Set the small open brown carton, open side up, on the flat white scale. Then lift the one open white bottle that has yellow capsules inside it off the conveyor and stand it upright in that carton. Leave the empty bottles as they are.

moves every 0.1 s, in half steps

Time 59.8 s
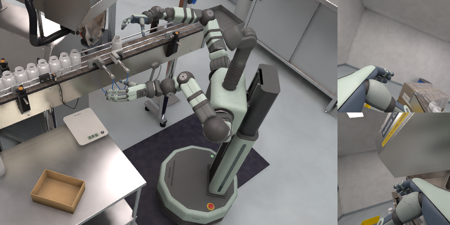C548 R494738587491527404407462498081t513490603i518589604m503590605r489590602e588750655 L483725478410522537541520589081t513510603i518411604m503411605r489410602e573725440

R498504504 L498504504
R496508504 L498508504
R496522502e506508496 L498520504e515532477
R496540502e506526496 L496538504e515550477
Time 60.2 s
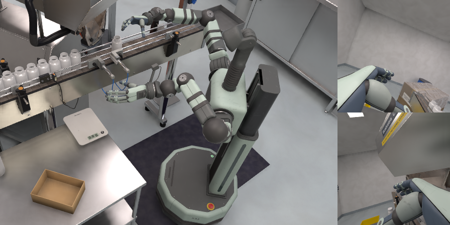C548 R495741587491527404407462498081t513490603i518589604m503590605r489590602e588752655 L484728478410522537541520589081t513510603i518411604m503411605r489410602e573726440

R496552504e506536496 L496550502e515562477
R496550504e506536496 L496550502e515560477
R496542502e506532496 L498542502e517558477
R498528502e506518496 L500526504e517544479
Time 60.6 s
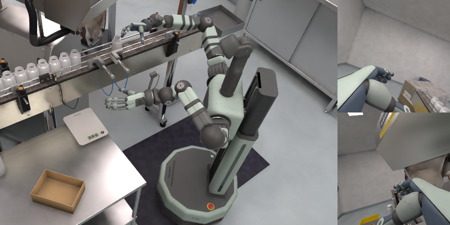C548 R494750587491527404407462498081t513490603i518589604m503590605r489590602e588761655 L483737478410522537541520589081t513510603i518411604m503411605r489410602e573735440

Re506502496
L498502504
hold
hold
hold
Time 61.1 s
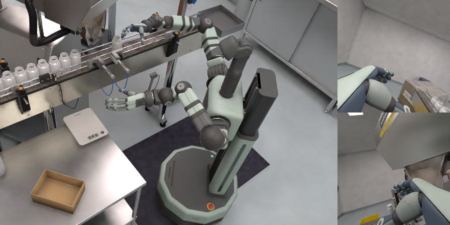C548 R495750587491527404407462498081t513490603i518589604m503590605r489590602e588763655 L483737478410522537541520589081t513510603i518411604m503411605r489410602e573737440

L484512499498498496500t500497501i500503501m500503500r500503500
L470524495496498492500t500494501i500506501m500507500r500507500
L448542489493496488500t500491501i500509501m500510500r500510500
L433558485491494484500t500489500i500510500m500511500r500511500
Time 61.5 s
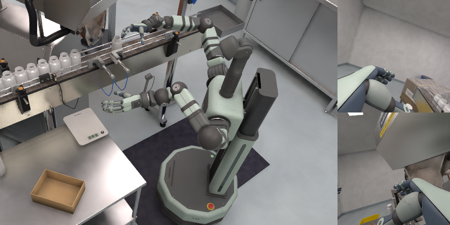C548 R495750587491527404407462498081t513490603i518589604m503590605r489590602e588763655 L478741477410527535541520589075t513505605i518417606m503417605r490416602e570738441

L427570482489492481500t500489500i500510500m500511500r500511500
L429574480489492481500t500498500i500501500m500501500r500506500
L433578481489492479500t500486500i500508500m500505500r500506500
L437582481489492479500t500497500i500502500m500502500r500501500
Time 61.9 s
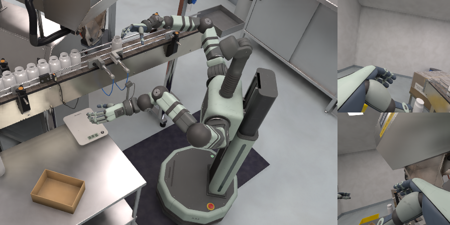C548 R494750587491527404407462498081t513490603i518589604m503590605r489590602e588763655 L463757472413542527539522590059t513496605i518425606m503424605r490426602e561740445

L443586481489492479500t500496500i500504500m500505500r500503500
L447592481489494479500t500496500i500502500r500501500
L451594484491494482500t501485498i500508499m500505499
R496502502 L457596484491492482500t500499500i500500499m500501500
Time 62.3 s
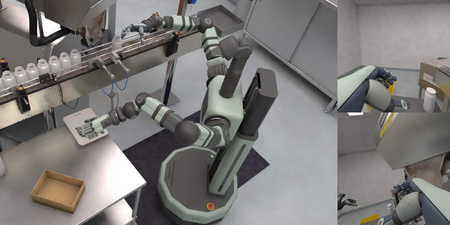C548 R494750587491527404407462498081t513490603i518589604m503590605r489590602e588763655 L453776468419556520538523590044t513487605i518431605m503429605r490429602e551745449

L463596484489492481500t500505500i500499500e468532500
L467598486489492481500
L471602485491492482500
L477602487491494482500
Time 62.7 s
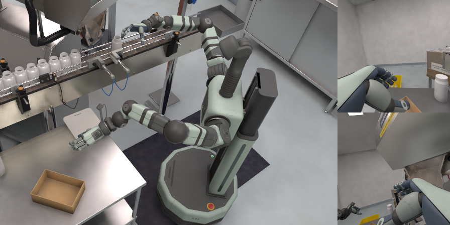C548 R494750587491527404407462498081t513490603i518589604m503590605r489590602e588763655 L446796464427567511536524590049t513491605i518430605m503429605r490429602e542752455

L481602487491494482500
L485604487489494483500
L489604487491494484500
L493606488491492484500
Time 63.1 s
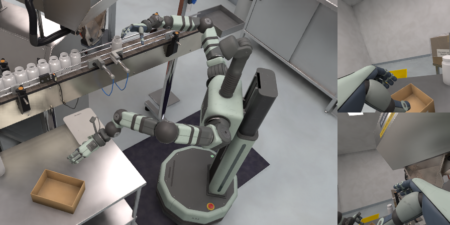C548 R494750587491527404407462498081t513490603i518589604m503590605r489590602e588763655 L443818460435576503535526590049t513491605i518430605m503429605r490428602e534761460

L494602490491494484500
L498596492491494486500
L498576494495496488500
L498552496496496492500
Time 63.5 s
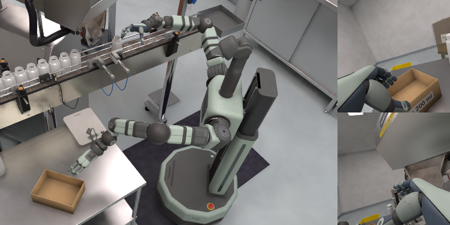C548 R494750587491527404407462498081t513490603i518589604m503590605r489590602e588763655 L443837458444583496534527590049t513492605i518430605m503429605r490429602e528771466

L498528498
hold
hold
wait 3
L494504504
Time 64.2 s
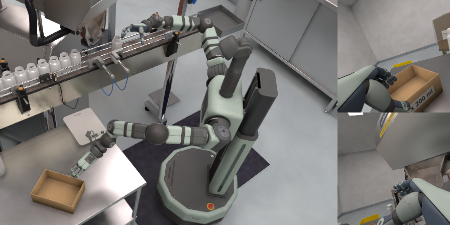C548 R494750587491527404407462498081t513490603i518589604m503590605r489590602e588763655 L443840458445583495534527590049t513492605i518430605m503429605r490428602e527773467

hold
hold
hold
L486514497t500497500i500503500m500503500r500503500
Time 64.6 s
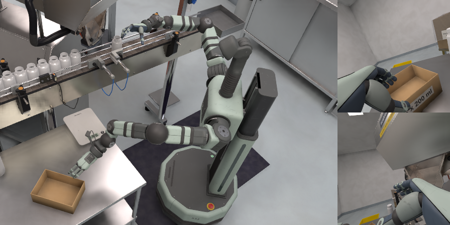C548 R494750587491527404407462498081t513490603i518589604m503590605r489590602e588763655 L443840458445583495534527590049t513492605i518430605m503429605r490428602e527773467

L474530493498502500500t500494500i500506500m500506500r500506500
L462550490t500491500i500509500m500509500r500509500
L456558492t500496500i500505500m500505500r500505500
L458560498t500496500i500505500m500505500r500505500
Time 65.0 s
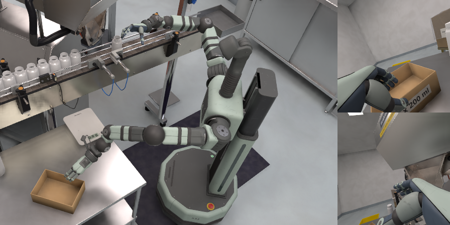C548 R494750587491527404407462498081t513490603i518589604m503590605r489590602e588763655 L436849456445583495535528590035t513485605i518437605m504437605r490436602e525782471

L464554502t500499500i500501500m500501500r500504500
L470546507t500492498i500505499m500503499
L474536507t500499500i500502500m500501500r500501500
L482524505t500498500i500502500m500501500r500501500
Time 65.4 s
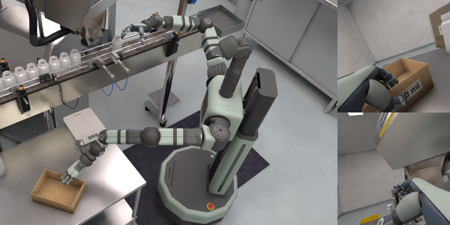C548 R494750587491527404407462498081t513490603i518589604m503590605r489590602e588763655 L431858457445583496535528590027t513480604i518441605m504440605r490440602e523795478

Lt501490498i500506499m500503499
Lt500500501i500499500m500501500
Lt500501500
Lt499505501
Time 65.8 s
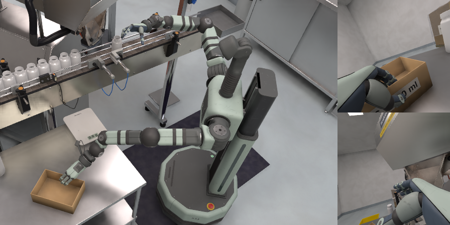C548 R494750587491527404407462498081t513490603i518589604m503590605r489590602e588763655 L430859457445583495535528590025t513478604i518442605m504441605r490440602e523796479

Li500499500
hold
L494504500
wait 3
Lt500496500i500503500m500503500r500504500
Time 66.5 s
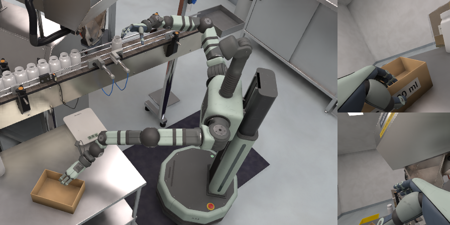C548 R494750587491527404407462498081t513490603i518589604m503590605r489590602e588763655 L430859457445583495535528590027t513481604i518441605m504441605r490440602e523797479

Lt500495500i500504500m500505500r500505500
Lt500495500i500504500r500505500
Lt500495500i500504500m500505500r500505500
Lt500496500i500504500m500505500r500505500
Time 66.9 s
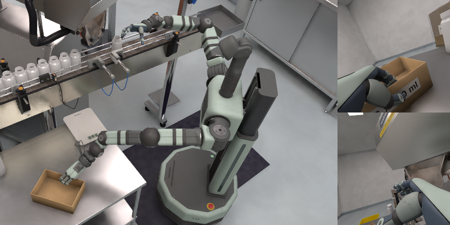C548 R494750587491527404407462498081t513490603i518589604m503590605r489590602e588763655 L430859457445583495535528590016t513475605i518445605m504446605r490447602e523797479

Lt500496500i500504500m500505500r500505500
Lt500496500i500504500m500505500r500505500
Lt500496500i500504500m500505500r500505500
Lt500495500i500504500m500505500r500505500
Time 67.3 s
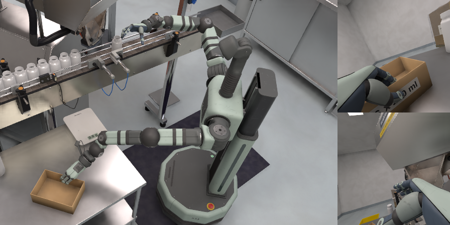C548 R494750587491527404407462498081t513490603i518589604m503590605r489590602e588763655 L430859457445583495535528590007t513470605i518450605m504452605r490453602e523797479

Lt500495500i500505500m500505500r500505500
Lt500495500i500505500m500505500r500505500
Lt500495500i500505500r500503500
Lt500496498i500502499m500500499r500503500
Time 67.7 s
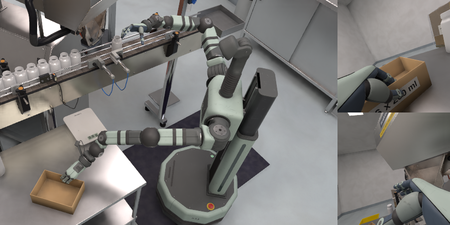C548 R494750587491527404407462498081t513490603i518589604m503590605r489590602e588763655 L430859457445583495535528590000t513468605i518453606m504456606r490458602e523797479

Lt500492497i500504498m500501499
Lt501488495i499506497m500502498
hold
Li499507497m500504498r500502499
Lr500503499
hold
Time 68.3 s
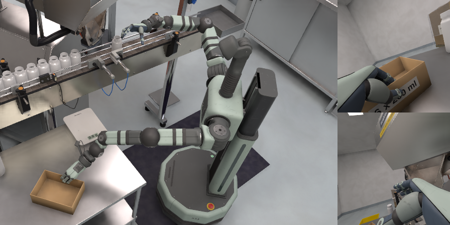C548 R494750587491527404407462498081t513490603i518589604m503590605r489590602e588763655 L430859457445583495535528590000t513466604i517454605m503456605r489459602e523797479

hold
hold
hold
hold
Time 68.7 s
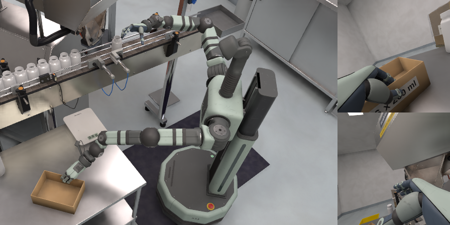C548 R494750587491527404407462498081t513490603i518589604m503590605r489590602e588763655 L430859457445583495535528590000t513466604i517454605m503457605r489460602e523797479

hold
hold
hold
L496486502
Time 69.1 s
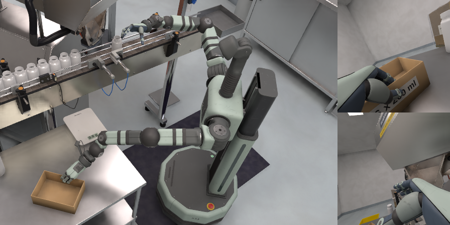C548 R494750587491527404407462498081t513490603i518589604m503590605r489590602e588763655 L430859457445583495535528590000t513466604i517453605m503457605r489460602e523797479

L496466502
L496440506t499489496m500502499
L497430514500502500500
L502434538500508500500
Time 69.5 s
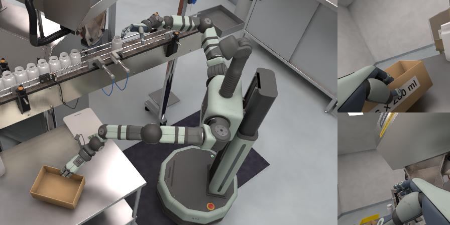C548 R494750587491527404407462498081t513490603i518589604m503590605r489590602e588763655 L430846459444583496535528589000t513466604i517453605m503457605r489461602e523787477

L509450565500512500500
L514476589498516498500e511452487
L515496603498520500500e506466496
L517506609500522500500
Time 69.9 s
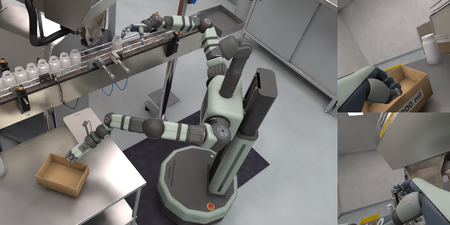C548 R494750587491527404407462498081t513490603i518589604m503590605r489590602e588763655 L434841477444583503546528584000t512463603i517455604m503457605r489461602e524778477

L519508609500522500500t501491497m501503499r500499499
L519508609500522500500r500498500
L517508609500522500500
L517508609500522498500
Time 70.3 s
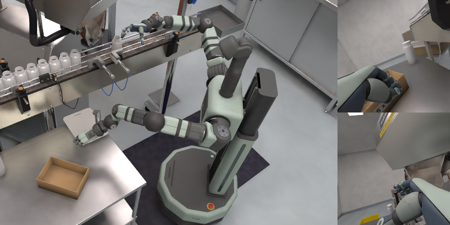C548 R494750587491527404407462498081t513490603i518589604m503590605r489590602e588763655 L439842500446583512559528576000t513462603i517455604m504458605r489459602e524776484

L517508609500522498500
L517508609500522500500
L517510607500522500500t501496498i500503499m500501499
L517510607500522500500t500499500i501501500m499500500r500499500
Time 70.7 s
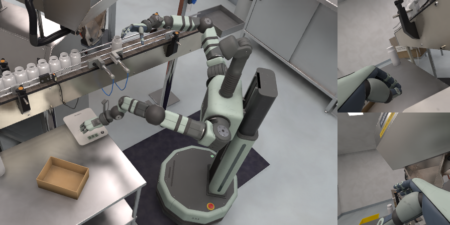C548 R494750587491527404407462498081t513490603i518589604m503590605r489590602e588763655 L444843522448583520570528565000t513463603i517455605m504458605r489459602e525776493

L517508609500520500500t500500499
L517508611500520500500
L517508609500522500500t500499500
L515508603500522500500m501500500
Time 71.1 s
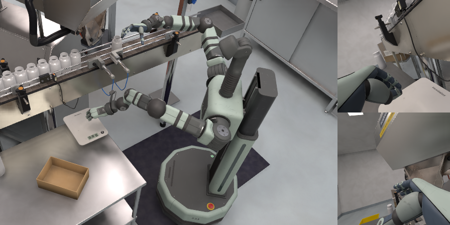C548 R494750587491527404407462498081t513490603i518589604m503590605r489590602e588763655 L448844545452583528579528554000t513464604i518455605m503457605r489458602e527777504

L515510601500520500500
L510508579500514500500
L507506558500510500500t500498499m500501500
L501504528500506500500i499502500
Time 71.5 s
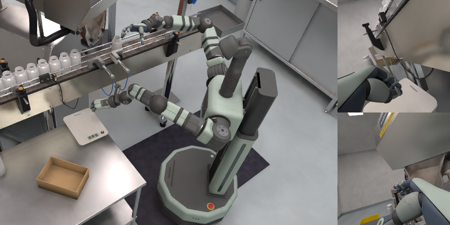C548 R494750587491527404407462498081t513490603i518589604m503590605r489590602e588763655 L451844559455583532584528546000t513464604i518455605m504457605r489458602e529780513

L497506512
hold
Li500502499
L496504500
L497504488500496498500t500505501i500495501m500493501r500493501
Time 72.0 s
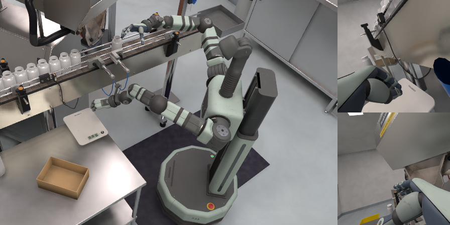C548 R494750587491527404407462498081t513490603i518589604m503590605r489590602e588763655 L451845560455583533585528545000t513464604i517455605m503458605r489458602e529780513

L493502470498490498500t500518502i500488501m500482502r499481502
L493500444498484498500t500526501i500479501m500474500r499474501
L492498420498480498500t500523500i500483500r501480500
L491496405498476498500i500485499e485470433
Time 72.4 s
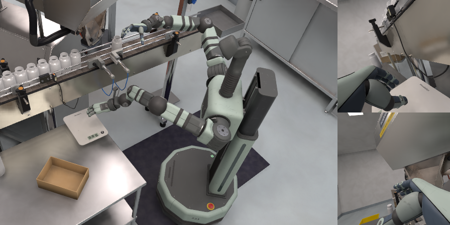C548 R494750587491527404407462498081t513490603i518589604m503590605r489590602e588763655 L451844548453584527580527553037t513485605i518438606m503435606r489435603e528778508

L491496403498476498500m500494499r501494499
L491498401498474498500r500496499
L491496401498474498500
L491496403498474498500
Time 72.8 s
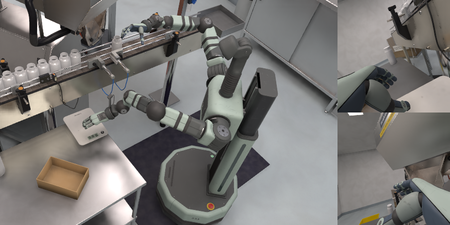C548 R494750587491527404407462498081t513490603i518589604m503590605r489590602e588763655 L449842527450585518569527567049t512491605i518430605m503429605r490429602e526775498

L491496401496474498500
L491498401496474498500
L491498399498474498500
L491498401498474498500
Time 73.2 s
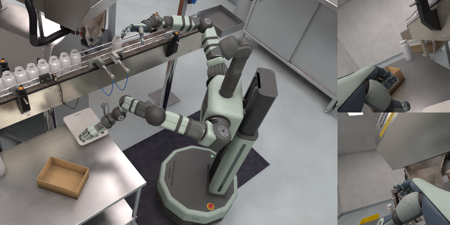C548 R494750587491527404407462498081t513490603i518589604m503590605r489590602e588763655 L448841508449585508558527577050t512492605i518430605m503429605r490429602e525774490

L491496403498476498500
L491496403498476498500
L490496409498476498500
L491498431498482498500
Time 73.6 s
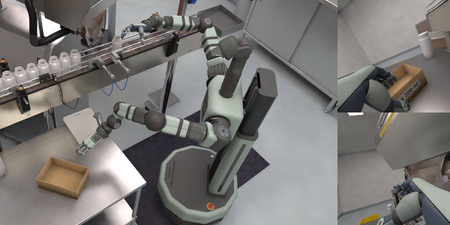C548 R494750587491527404407462498081t513490603i518589604m503590605r489590602e588763655 L446840485449586498542527587050t512492605i518430605m503429605r490429602e525773482

L494500456498488498500
L495502478
hold
hold
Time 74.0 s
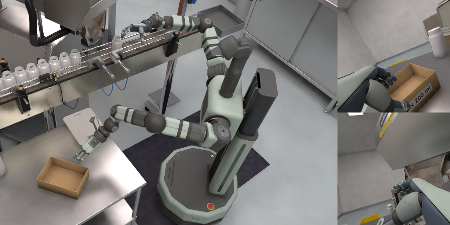C548 R494750587491527404407462498081t513490603i518589604m503590605r489590602e588763655 L446839478450587495538527588050t512492605i518430605m503429605r490429602e525773480

hold
hold
hold
L498504504
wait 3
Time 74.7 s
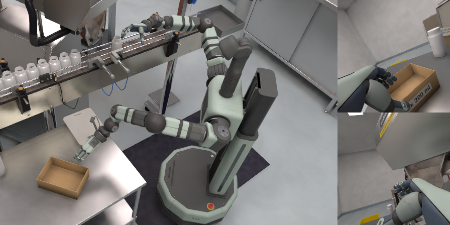C548 R494750587491527404407462498081t513490603i518589604m503590605r489590602e588763655 L446839478450587495538527588050t512492605i518430605m503429605r490429602e525773481

L484514495500498500500t500496500i500504500m500503500r500504500
L473530489500496500500t500493500i500507500m500507500r500507500
L457550482498496500500t500490500i500510500m500510500r500510500
L449562479498496500500t500496500i500505500m500505500r500505500
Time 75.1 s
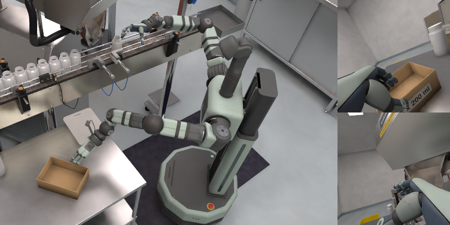C548 R494750587491527404407462498081t513490603i518589604m503590605r489590602e588763655 L440846475450587493536528589035t512485605i517437605m503437605r490437602e524780483

L452564490t500496500i500505500m500504500r500505500
L460560498t500499500i500501500m500500501
L466550506500500502500t501494499i500504500m500502500
L470542507t500498500i500501500m500502500
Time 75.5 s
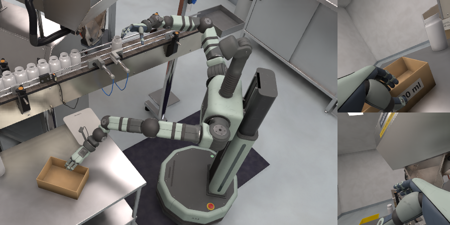C548 R494750587491527404407462498081t513490603i518589604m503590605r489590602e588763655 L433857475450586493535527589029t513481604i517441605m503438605r490440602e523796491

L478526505t500497500i500502500
Lt500501500i500499500
L490504502
Lt500501500
hold
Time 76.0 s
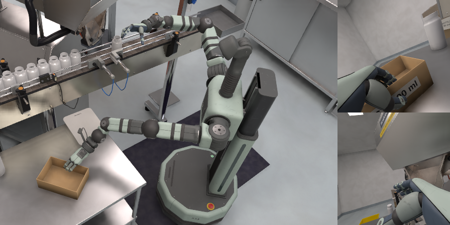C548 R494750587491527404407462498081t513490603i518589604m503590605r489590602e588763655 L432859475450586493535528589028t513481604i517440605m503440605r490440602e524802495

hold
Lt500497500i500504500m500503500r500503500
Lt500495500i500505500m500505500r500505500
Lt500495500i500505500r500505500
Lt500495500i500505500m500505500r500505500
Lt500496500i500505500m500505500r500505500
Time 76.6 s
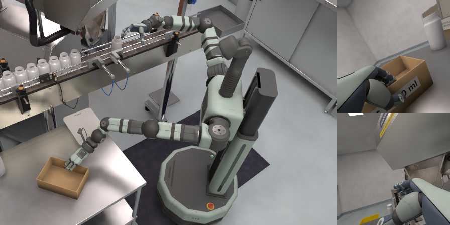C548 R494750587491527404407462498081t513490603i518589604m503590605r489590602e588763655 L432859475450586493535528589018t513476605i517446605m503445605r490445602e524802495

Lt500496500i500505500m500505500r500505500
Lt500496500i500505500m500505500r500505500
Lt500496500i500506500m500505500r500505500
Lt500495500i500506500m500505500r500505500
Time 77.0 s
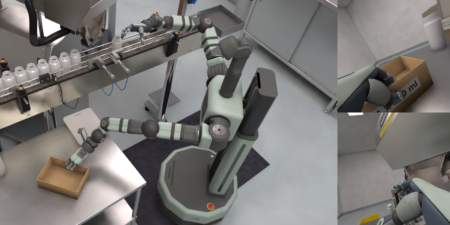C548 R494750587491527404407462498081t513490603i518589604m503590605r489590602e588763655 L432859475450586493535528589008t513472605i517452606m503451605r490451602e524802495

Lt500495500i500506500m500505500r500505500
Lt500495500i500505500m500505500r500505500
Lt500497499i500503499m500500499r500505500
Lt500492497i500506497m500500499r500505500
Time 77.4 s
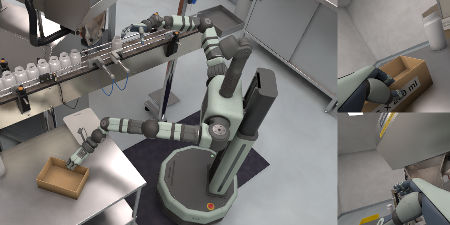C548 R494750587491527404407462498081t513490603i518589604m503590605r489590602e588763655 L432859475450586493535528589001t513469605i518455606m503456605r490457602e524802495

Lt501487495i499509496m500501499
Lt501486494i499509496m500502499
Li499510496m500503499r500503498
Lt501487495i499511496r501504498
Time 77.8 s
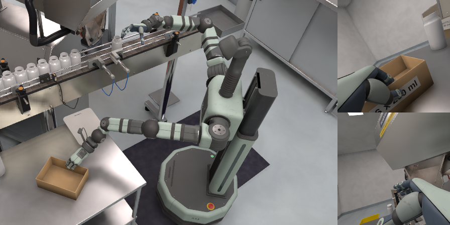C548 R494750587491527404407462498081t513490603i518589604m503590605r489590602e588763655 L432859475450586493535528589000t513467604i518455606m503456604r489459603e524802495

hold
Lr501503499
hold
hold
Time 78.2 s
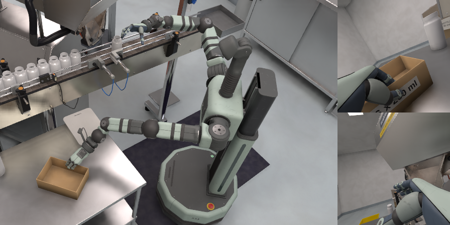C548 R494750587491527404407462498081t513490603i518589604m503590605r489590602e588763655 L432859475450586493535528589000t513467604i517456606m503457604r490460602e524802495

hold
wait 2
L492496504
L494480506
L498462506
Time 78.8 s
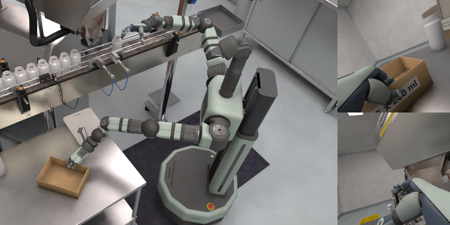C548 R494750587491527404407462498081t513490603i518589604m503590605r489590602e588763655 L432857475450586493535528589000t513467604i517456606m503457604r490461602e524799494

L500448506
L502446508
L502454508
L498468506
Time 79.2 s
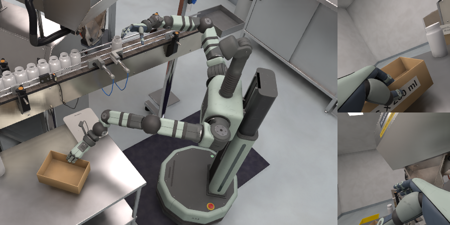C548 R494750587491527404407462498081t513490603i518589604m503590605r489590602e588763655 L434846476450586493535528589000t513467604i517456606m503457604r490461602e523788490

hold
hold
L494504502
hold
L496502506498502500500
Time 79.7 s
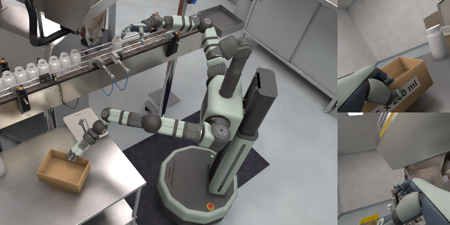C548 R494750587491527404407462498081t513490603i518589604m503590605r489590602e588763655 L434844477450586493535528589000t513467604i517456606m503457604r490461602e523786490

L499502512498508500500t500487495
L503502520500518500500
L506504532500528498500
L510504539500536498500e510446428
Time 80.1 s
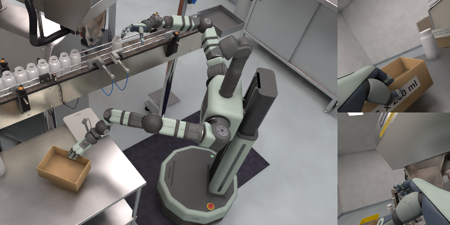C548 R494750587491527404407462498081t513490603i518589604m503590605r489590602e588763655 L435844480450586499545528585000t513467604i517456606m503457604r490461602e523781485

L512504543500540500500
L512502543502540500500
L512504545500538500500
L512504545500538500500
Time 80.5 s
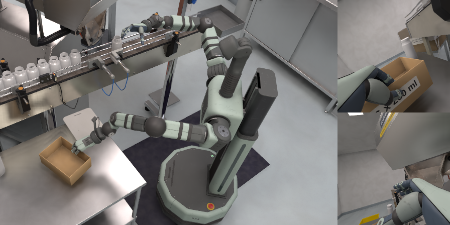C548 R494750587491527404407462498081t513490603i518589604m503590605r489590602e588763655 L438844490451586513567528569000t513467604i517456606m503457604r490461602e525773476

L512506543500540498500
L510504541500540498500
L510504543500540500500
L510504545500538500500
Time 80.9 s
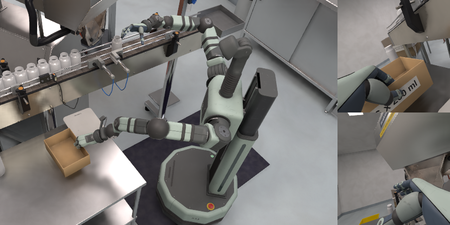C548 R494750587491527404407462498081t513490603i518589604m503590605r489590602e588763655 L441844497456587525582528550000t513467604i517456606m503457604r490461602e528769470

L510502545500538500500
L510502543500540500500
L510504543500540500500
L510504543500540500500
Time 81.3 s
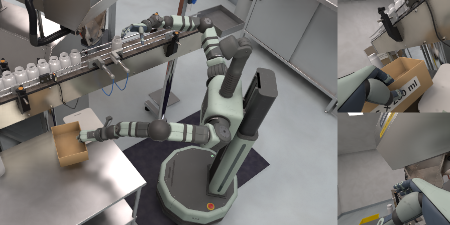C548 R494750587491527404407462498081t513490603i518589604m503590605r489590602e588763655 L445845508466587537594528521000t513467604i517456606m503457604r490461602e529768467

L510504543500540498500
L510504543500538498500
L510504545502538500500
L510504547502540500500t499487496r500501499
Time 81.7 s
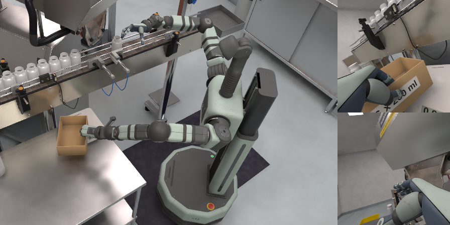C548 R494750587491527404407462498081t513490603i518589604m503590605r489590602e588763655 L448845517478586545596527494000t513467604i517456606m503457604r490461602e528770466

L510504545500540500500
L510502545500540500500
L510504545500538500500
L510504545500538500500
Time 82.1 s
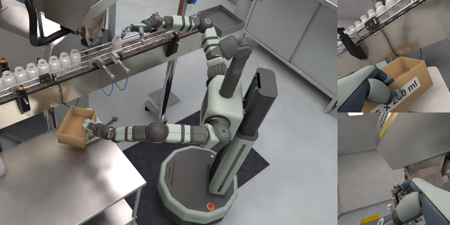C548 R494750587491527404407462498081t513490603i518589604m503590605r489590602e588763655 L451845525490586549592527471000t513467605i517455606m503457604r489460602e527773468

L508504544500538500500
L508504544500540498500
L508504544500538498500
L506504538500532500500
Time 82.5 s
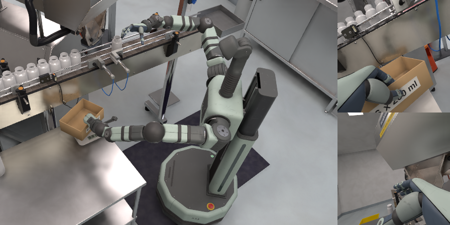C548 R494750587491527404407462498081t513490603i518589604m503590605r489590602e588763655 L454845535506587550578527444000t513467605i517455606m503457604r489460602e524780473

L505504530502524500500
L501504518502514500500
hold
hold
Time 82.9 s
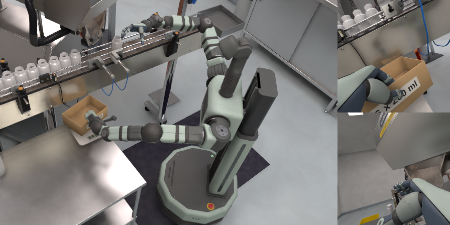C548 R494750587491527404407462498081t513490603i518589604m503590605r489590602e588763655 L456845539512586549571527435000t513467605i517455606m503457604r489460602e523785476

hold
hold
hold
L494504500
hold
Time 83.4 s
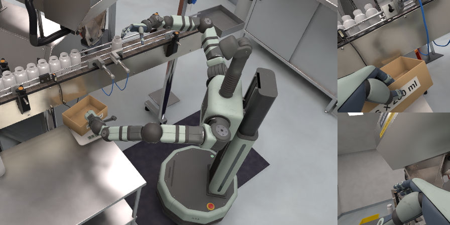C548 R494750587491527404407462498081t513490603i518589604m503590605r489590602e588763655 L456845539512586549571528435000t513467605i517455606m503457604r489460602e524785476

hold
hold
L496516500500502500500
L496528498500502498500
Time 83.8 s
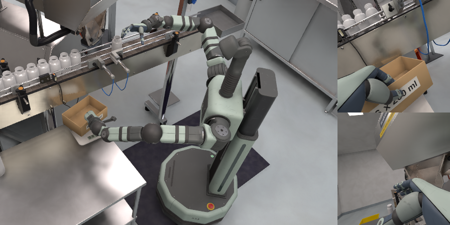C548 R494750587491527404407462498081t513490603i518589604m503590605r489590602e588763655 L455846538512586549571527435000t513467605i517455606m503457604r489460602e523786476

L496540498500502496500
L496540500
L496538500
L496530502
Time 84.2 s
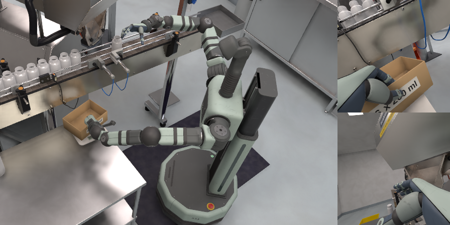C548 R494750587491527404407462498081t513490603i518589604m503590605r489590602e588763655 L455853538514586550571527434000t513467605i517456606m503457604r489460602e523792477

L496518502
hold
hold
hold
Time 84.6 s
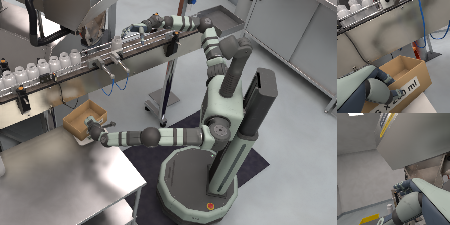C548 R494750587491527404407462498081t513490603i518589604m503590605r489590602e588763655 L456854538514586550570527434000t513467605i517456606m503457604r489460602e523794477

hold
Lt500494498i500506498m500501500r500501500
Lt500501500i500501500m500501500r500501500
Li500499500m500499500r500499500
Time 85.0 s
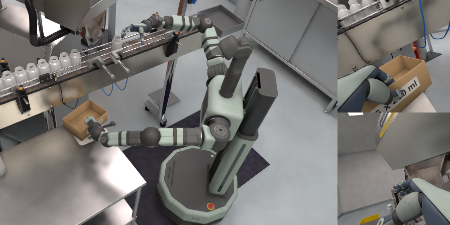C548 R494750587491527404407462498081t513490603i518589604m503590605r489590602e588763655 L456854538514586550571527434000t513469605i517455606m503457605r489460602e523794477

hold
Lt500501500i500498500m500498500r500498500
L496506502i500499500m500498500r500498500
Lt500505500i499495499m500495500r500495500
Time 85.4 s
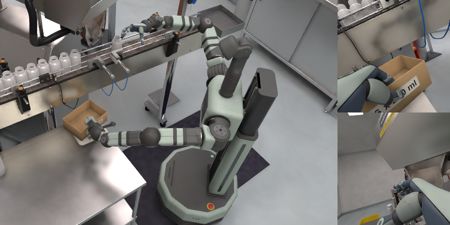C548 R494750587491527404407462498081t513490603i518589604m503590605r489590602e588763655 L456855538514586550571527434003t513470605i517453606m503455604r489458602e523794477

Lt500508500i500490500m500491501r500490500
Lt500510500i500488500m500488501r500486500
Lt500510500i501489500m500488501r500485500
Lt500506499i501494499m500492500
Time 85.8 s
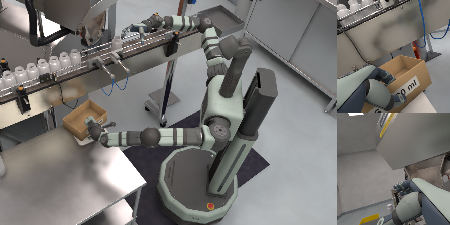C548 R494750587491527404407462498081t513490603i518589604m503590605r489590602e588763655 L456855538514586550571527434026t513480605i517441606m503442605r489443602e523794477

Lt500503500r500494500
Lt500501500
hold
hold
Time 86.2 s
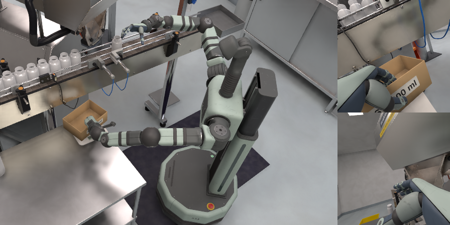C548 R494750587491527404407462498081t513490603i518589604m503590605r489590602e588763655 L456855538514586550571527434030t513482605i518439605m503440605r489439602e523794477

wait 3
R496498504 L496500502
R496486504e504472496 L496486502e501472482
R498468502e504456496 L494470502e501454482
R498456502e504446496 L496456502e501442484
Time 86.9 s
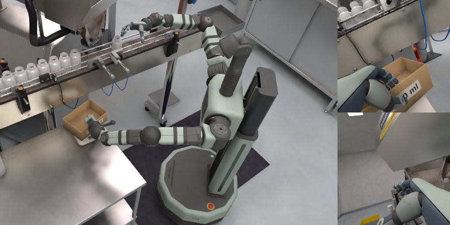C548 R494746587491527404407462498081t513490603i518589604m503590605r489590602e588759655 L455851538514586550571527434030t513482605i518439605m503440605r489439602e523790477

R498454502e504446496 L498456502e501440484
R496460504e504448496 L496462502e501444484
R496476504e504454498 L496478502e501460486
Re504470498
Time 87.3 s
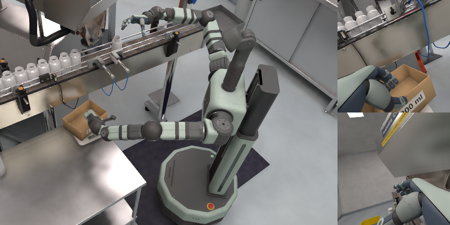C548 R494738587491527404407462498081t513490603i518589604m503590605r489590602e588751655 L456842538514586550570527434030t513482605i518439605m503440605r489439602e523782477

hold
L494506502
hold
hold
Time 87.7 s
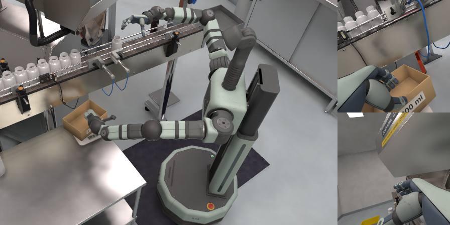C548 R494738587491527404407462498081t513490603i518589604m503590605r489590602e588750655 L456842538514586550571527434030t513482605i518439605m503440605r489439602e523782477

R498506506500506498500 L500486498t500502500i500498500m500497500r500497500
R497512512498514496500 L504468490t500506500i500494500m500494500r500494500
R499518520498522492500 L515446471500494500500t500509500i500491500m500491500r500491500
R499526524499530488500 L526438453500486498500t500511500i500489500m500489500r500489500
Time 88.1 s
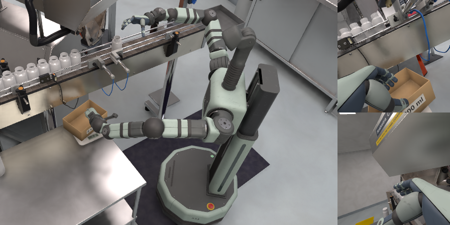C548 R494740590481527405406466509081t513490603i518589604m503590605r489590602e591751657 L458834534512586550572527436043t513488605i518432605m503433605r489432602e524773473

R499528528499534488500 L537444434500474500500t500510500i500490500m500490500r500490500
R499530528499536488500e532508510 L544460422500468500500
R497530528499536488500e524512509 L550472416500464498500
R497532528499538486500e518512507 L550476416500464498500e573428407
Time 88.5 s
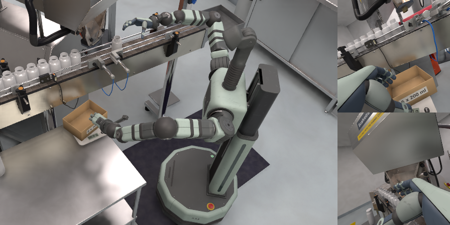C548 R494746595459528413410474534081t513490603i518589604m503590605r489590602e598754659 L467825517500585552586527456059t513496605i518424605m503425605r489424602e533753458

R497530528499536486500e512504503 L548478420498464498500e576442414
R497530528499536486500e506496500 L546480426498466498500
R497528528501536488500e502480494 L535484444500474498500
R497530530501538486500e498470490 L524490461500482498500
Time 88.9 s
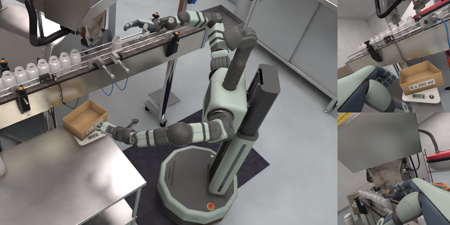C548 R493751601441532426420482557081t513490603i518589604m503590605r489590602e599756660 L475820502489585551593527476060t513497605i518424605m503424605r489424602e545743445

R497532528499538486500e489468487 L509498480
R495532526499538486500e483460483
R495532526499536486500 L496504502498500500500
R495530526499536486500
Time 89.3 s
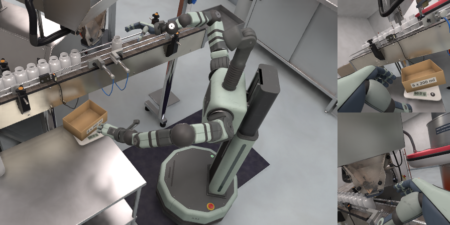C548 R493757607427538444436490577081t513490603i518589604m503590605r489590602e597752658 L476820500488586550594526478060t513497605i518424605m503424605r489424602e547742444

R495528528499536488500
R495528526499536488500
R495530526499538486500
R495530526499538486500
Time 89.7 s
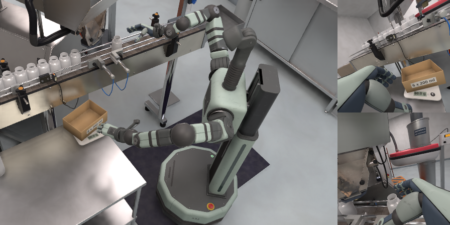C548 R492763612418545464458495591081t513490603i518589604m503590605r489590602e590741651 L476820500488586550594526478060t513497605i518424605m503424605r489424602e547742444

R495530528499536488500e464420424
R495528528499536488500e466420414
R495528528499538488500e467420404
R493530526499538486500e467426396
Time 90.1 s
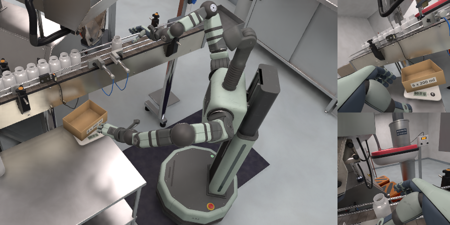C548 R491769618415552486483498599081t513490603i518589604m503590605r489590602e583728637 L476820500488586550594526478060t513497605i518424605m503424605r489424602e547742444

R493530526499536486500e471440398
R493526524499534488500e473454407
R495522520498528492500e478468425
R495516514498518494500e487476441
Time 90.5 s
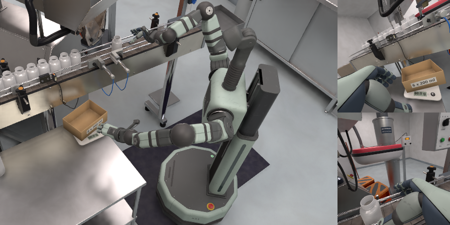C548 R491773623418557504505499600081t513490603i518589604m503590605r489590602e576721622 L476820500488586550594526478060t513497605i518424605m503424605r489424602e547742444

R498512510498510496500
R498506504
hold
hold
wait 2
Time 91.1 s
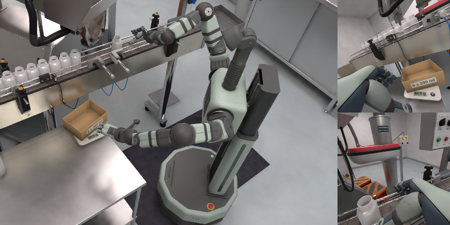C548 R491774623419559506508500600081t513490603i518589604m503590605r489590602e574720619 L476820500488586550594526478060t513497605i518424605m503424605r489424602e547742444

R494504504
R494506506
R494508506
hold
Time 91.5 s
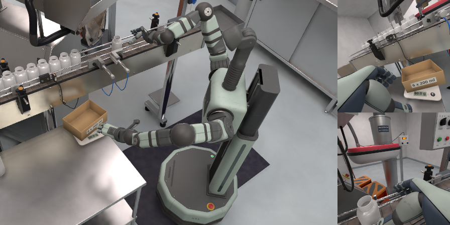C548 R490774624419559506508500600081t513490603i518589604m503590605r489590602e574720619 L476820500488586550594526478060t513497605i518424605m503424605r489424602e547742444

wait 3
Rr500495501
Ri501500500m501500500r500472498
Ri502500500m502500500r501448478
Rr502452460
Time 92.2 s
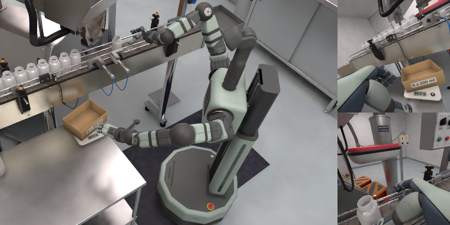C548 R490774624419559506508500600081t513490603i519589604m504590605r490562600e574720619 L476820500488586550594526478060t513497605i518424605m503424605r489424602e547742444

Rr501472457
Rr501492475
hold
Rr500500496
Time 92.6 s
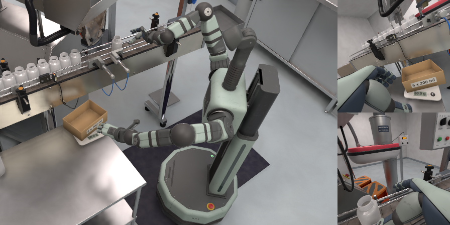C548 R490774624419559506508500600081t513489603i520589604m505590605r492533559e574720619 L476820500488586550594526478060t513497605i518424605m503424605r489424602e547742444

R492508504500498502500t500503501i500494501m500497500
R482518505500494506500t500505501i500492501m500495500e503488478
R468530506500490510500m500495500r500500499e495492476
R454540506499488512500t500504501i500496500m500495500
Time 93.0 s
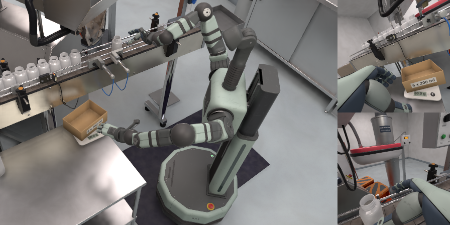C548 R487777624417555503504500600077t513494604i520581605m505585605r491534556e573721619 L476820500488586550594526478060t513497605i518424605m503424605r489424602e547742444

R446544505499490512500t500505500m500495500
R446540505500494508500t500503500m500499500
R450534504t500512501i500494500m500495500r500500498
R458528502t500501500i501500500m500498500r500500499
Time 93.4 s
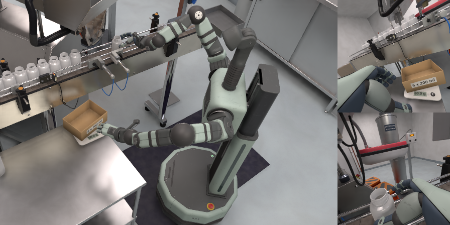C548 R477784624414550499499500600069t513499605i520579605m505582605r491534556e565726618 L476820501488586550594526478060t513497605i518424605m503424605r489424602e547742444

R470520501t500506500i500497500m500496500
R484512503t500497499i500503500m501500500r500500501
Rm500501500
Rm500501500
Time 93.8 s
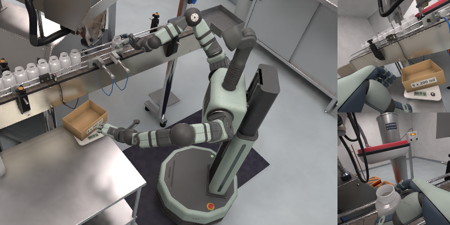C548 R473786624413550499499500600065t513501605i520579605m506579605r491534555e562728617 L476820500488586550594526478060t513497605i518424605m503424605r489424602e547742444

Rt500498500
Rt500504500i500497500m500496500
Rt500506500i500495500m500495500
Rm500495500
Rt500505500i500495500m500495500
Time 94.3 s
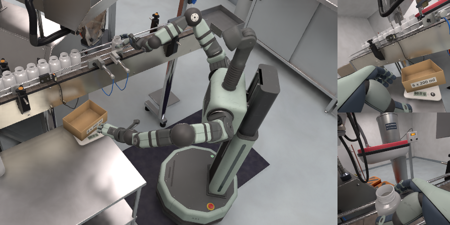C548 R473786624413550499499500600058t513504604i520575605m505575605r491534556e562728617 L476820500488586550594526478060t513497605i518424605m503424605r489424602e547742444

Rt500505500i500495500m500495500
Rt500505500i500495500m500495500
Rt500505500i500495500m500495500
Rt500501500i501500500m500499500
Rt500506500i500498500m500498500r500500499
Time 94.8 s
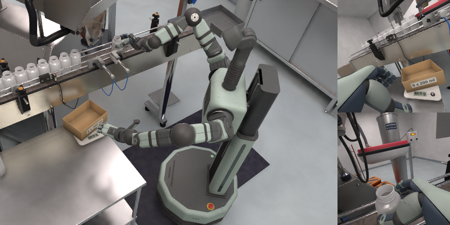C548 R473786624413550499499500600051t513507604i520571605m505571605r491534556e562728617 L476820500488586550594526478060t513497605i518424605m503424605r489424602e547742444

Rt500512499i500496500m500496499r500500498
Rt501516499i499493500m500493499r500500497
hold
Rt501515498i499491499m500492498r500500498
Rr500500498
Rr500500498
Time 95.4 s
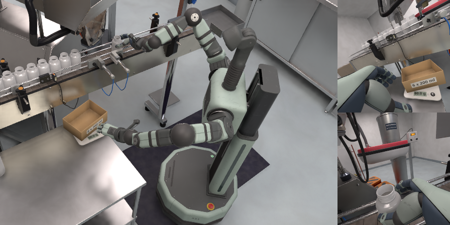C548 R473786624413550499499500600048t513510604i520570605m505570605r491534552e562728617 L476820500488586550594526478060t513497605i518424605m503424605r489424602e547742444

Rm500492499r500500498
hold
Rm500493499r500501498
hold
hold
Ri500493500r500501498
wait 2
R496486502
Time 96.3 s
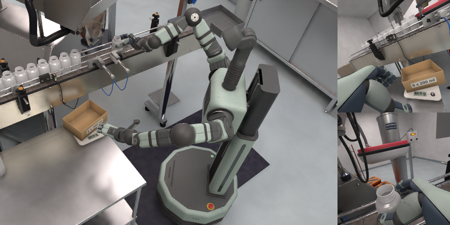C548 R473786624413550499499500600048t513510604i520570605m506570605r491535547e562728617 L476820500488586550594526478060t513497605i518424605m503424605r489424602e547742444

R496468502
R498446502
R498438500
R494432492500498500500
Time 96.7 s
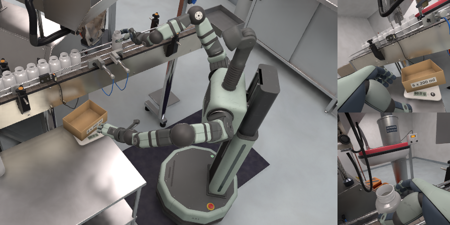C548 R473778624413550499499500600048t513510604i520570605m506570605r491535547e566725617 L476820500488586550594526478060t513497605i518424605m503424605r489424602e547742444

R491442478500496500500
R483460445500492500500
R476480415500490500500
R473492401500488500500
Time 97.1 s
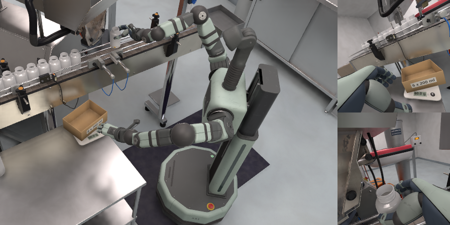C548 R470767613414550495494500600048t513510604i520570605m506570605r491535547e567721611 L476820500488586550594526478060t513497605i518424605m503424605r489424602e547742444

R473494397500488500500
R475492401498488500500
R475492399498488500500
R475494401500488500500t502515498i499492499r500501500
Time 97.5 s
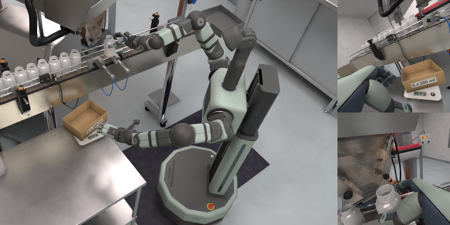C548 R465765591414550488486500599048t513510604i520570605m506570605r491535547e563721598 L476820500488586550594526478060t513497605i518424605m503424605r489424602e547742444

R475494399500486500500
R475492399500486500500
R475492401500488500500
R473500401500488500500
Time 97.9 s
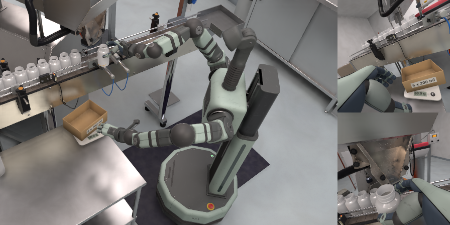C548 R461763569416550480477500597048t513510604i520570605m506570605r491536547e560724585 L476820500488586550594526478060t513497605i518424605m503424605r489424602e547742444

R471508402498484500500
R466532410498482500500
R464554426500480500500
R462578450500480500500
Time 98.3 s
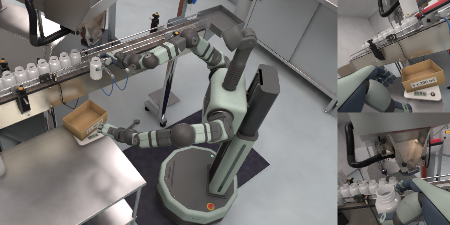C548 R455768549419551470465500594048t513510604i520570605m506570605r491536547e555731574 L476820500488586550594526478060t513497605i518424605m503424605r489424602e547742444

R463594472500480502500
R467604486500480502500
R468606494500480500500
R470604499500480500500
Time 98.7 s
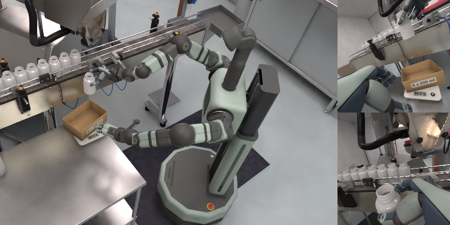C548 R448788544424550459452500588048t513510604i520570605m506570605r491536547e547740575 L476820500488586550594526478060t513497605i518424605m503424605r489424602e547742444

R468606498500480500500
R468608498500482500500
R468608498500482500500
R470604497500482500500
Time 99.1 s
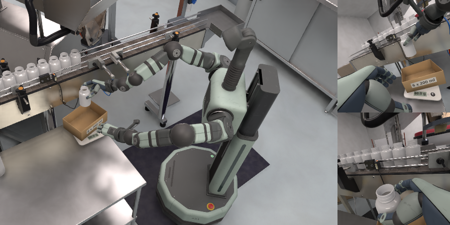C548 R442810542430550449441500581048t513510604i520570605m506570605r491536547e540754577 L476820500488586550594526478060t513497605i518424605m503424605r489424602e547742444

R472598497500482500500
R478578499500486500500
R484552501500492500500
R490526502498496500500
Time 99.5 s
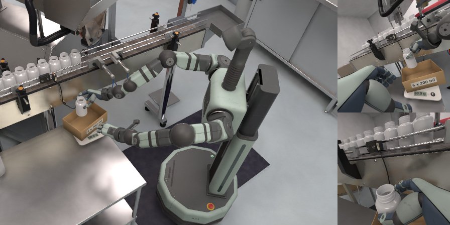C548 R438825541436550442433500575048t513510604i520570605m506570605r491536547e537767578 L476820500488586550594526478060t513497605i518424605m503424605r489424602e547742444

hold
R498504504500500500500
hold
hold
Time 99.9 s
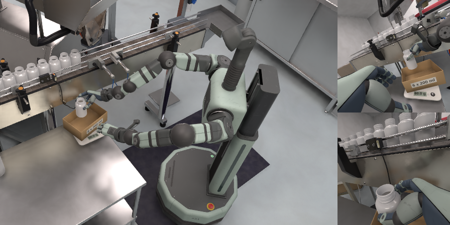C548 R438827541436550442432500574048t513510604i520570605m506570605r491536547e536768578 L476820500488586550594526478060t513497605i518424605m503424605r489424602e547742444

hold
hold
hold
hold
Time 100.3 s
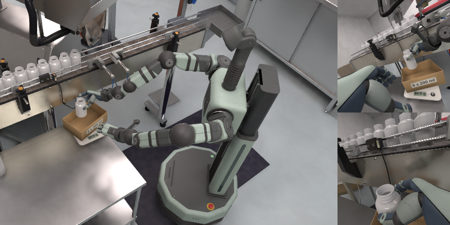C548 R438827541436550442432500574048t513510604i520570605m506570605r491536547e536768578 L476820500488586550594526478060t513497605i518424605m503424605r489424602e547742444

R506520502
R514538501e498508502
R514562503
R506576502498500500500
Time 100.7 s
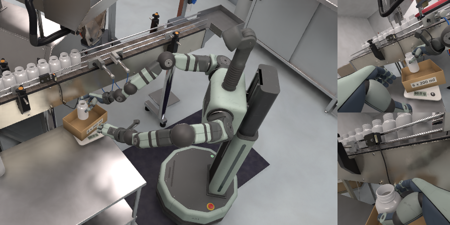C548 R440833541436550442433500574048t513510604i520570605m506570605r491536547e536771579 L476820500488586550594526478060t513497605i518424605m503424605r489424602e547742444

R502580502
R500574502
R498558502
R498540502
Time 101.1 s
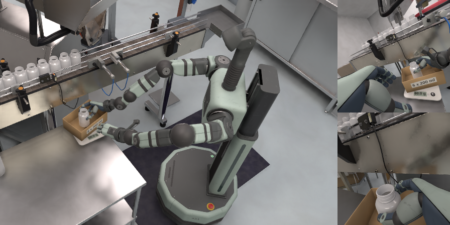C548 R441848541436550441432500574048t513510604i520570605m506570605r491536547e536784578 L476820500488586550594526478060t513497605i518424605m503424605r489424602e547742444

R498522502
hold
hold
hold
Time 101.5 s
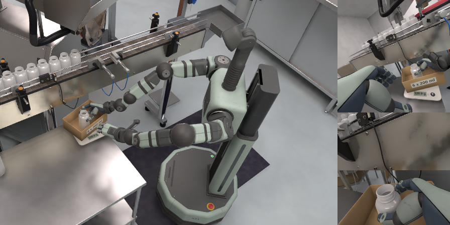C548 R441850541436549441432500574048t513510604i520570605m506570605r491536547e536786578 L476820500488586550594526478060t513497605i518424605m503424605r489424602e548742444

hold
hold
R496506500
hold
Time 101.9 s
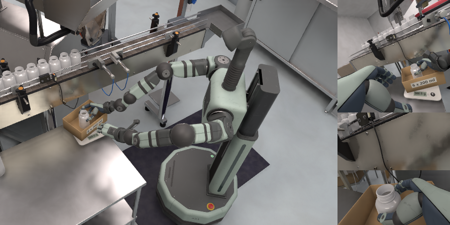C548 R441850541436549441432500574048t513510604i520570605m506570605r491536547e536786577 L476820500488586550594526478060t513497605i518424605m503424605r489424602e547742444

hold
hold
Rt500508500i500496500m500496500
Rt499500500i500500501m500499500
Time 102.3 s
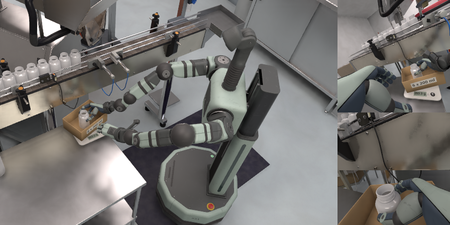C548 R441850541436549441432500574048t514509604i520570605m506570605r491536547e536786577 L476820500488586550594526478060t513497605i518424605m503424605r489424602e547742444

Rt500499500i500501500m500501500
hold
Rt500499500i500501500m500501500
Ri500501500m500501500
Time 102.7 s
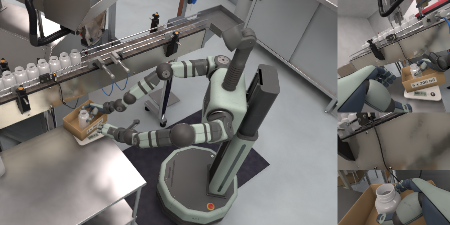C548 R441850541436550441432501574052t513507604i520572605m506571605r491536547e536786577 L476820500488586550594526478060t513497605i518424605m503424605r489424602e547742444

Rt500495500i500505500m500505500
Rt500492500i500507500m500508500r500499504
Rt500490500i500510500m500510500r500498505
Rt499492500r500498506
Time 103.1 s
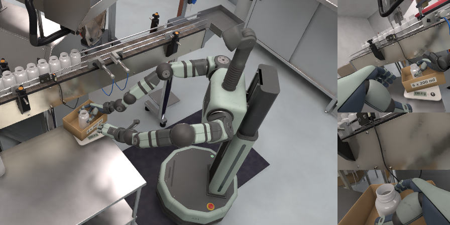C548 R441850541436550441432501574066t513500605i520579606m506579605r491535550e536786577 L476820500488586550594526478060t513497605i518424605m503424605r489424602e547742444

Rr500499504
Rr500499503
Rr500500502
hold
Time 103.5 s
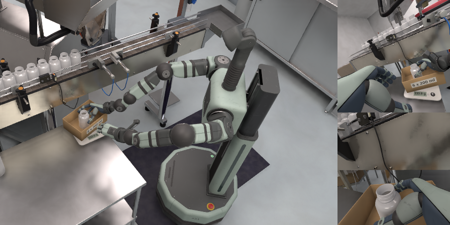C548 R441850541436550441432500574075t512496605i520583605m506582605r491534555e536786577 L476820500488586550594526478060t513497605i518424605m503424605r489424602e547742444

R498494504
R502478504
R504460506
R506446508
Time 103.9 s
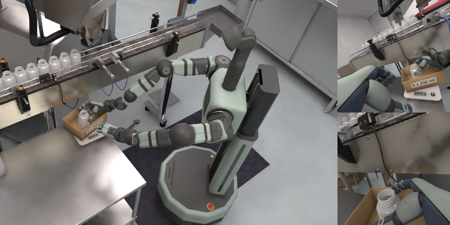C548 R441845542436550441432501574075t512496605i520583605m506582605r491534555e535781579 L476820500488586550594526478060t513497605i518424605m503424605r489424602e547742444

R508434508504500496500
R512428507509500488500
R514426503515500483500
R514426499521500475500
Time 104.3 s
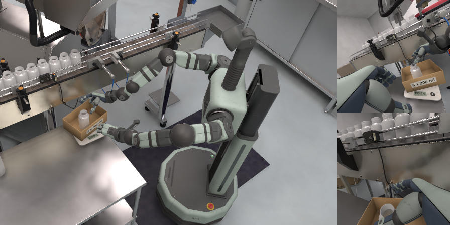C548 R444830543439557445433500574075t512496605i520583605m506582605r491534555e536764581 L476820500488586550594526478060t513497605i518424605m503424605r489424602e547742444

R516430497525500471500
R516432497525500471500
R514444497521500475500
R508458498515500481500
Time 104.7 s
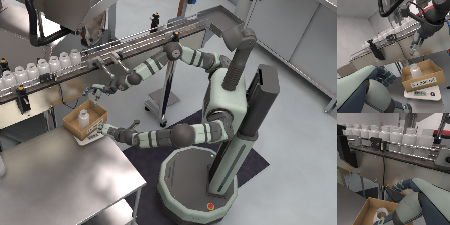C548 R448817542452576457433500574075t512496605i520583605m506582605r491534555e541752577 L476820500488586550594526478060t513497605i518424605m503424605r489424602e547742444

R504476500509500488500
R500492502504500494500
hold
hold
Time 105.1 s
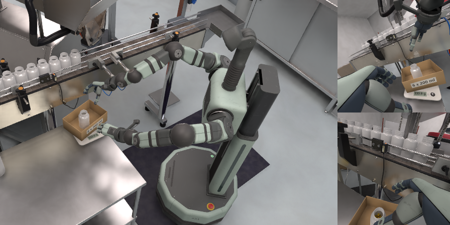C548 R449813542456581460433500574075t512496605i520583605m506582605r491534555e542750575 L476820500488586550594526478060t513497605i518424605m503424605r489424602e547742444

hold
hold
hold
hold
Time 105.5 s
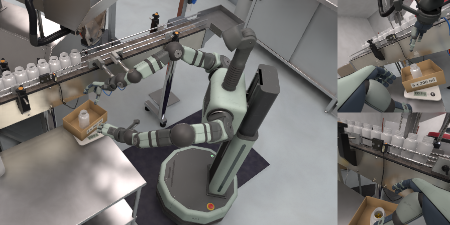C548 R449813542456581460433500574075t512496605i520583605m506582605r491534555e542750575 L476820500488586550594526478060t513497605i518424605m503424605r489424602e547742444

hold
hold
hold
hold
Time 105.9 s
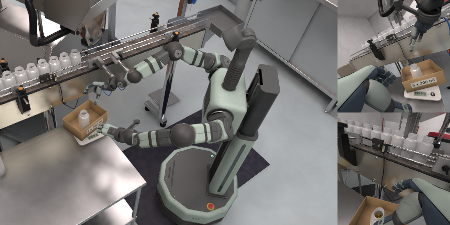C548 R449813542456581460433500574075t512496605i520583605m506582605r491534555e542750575 L476820500488586550594526478060t513497605i518424605m503424605r489424602e547742444

done
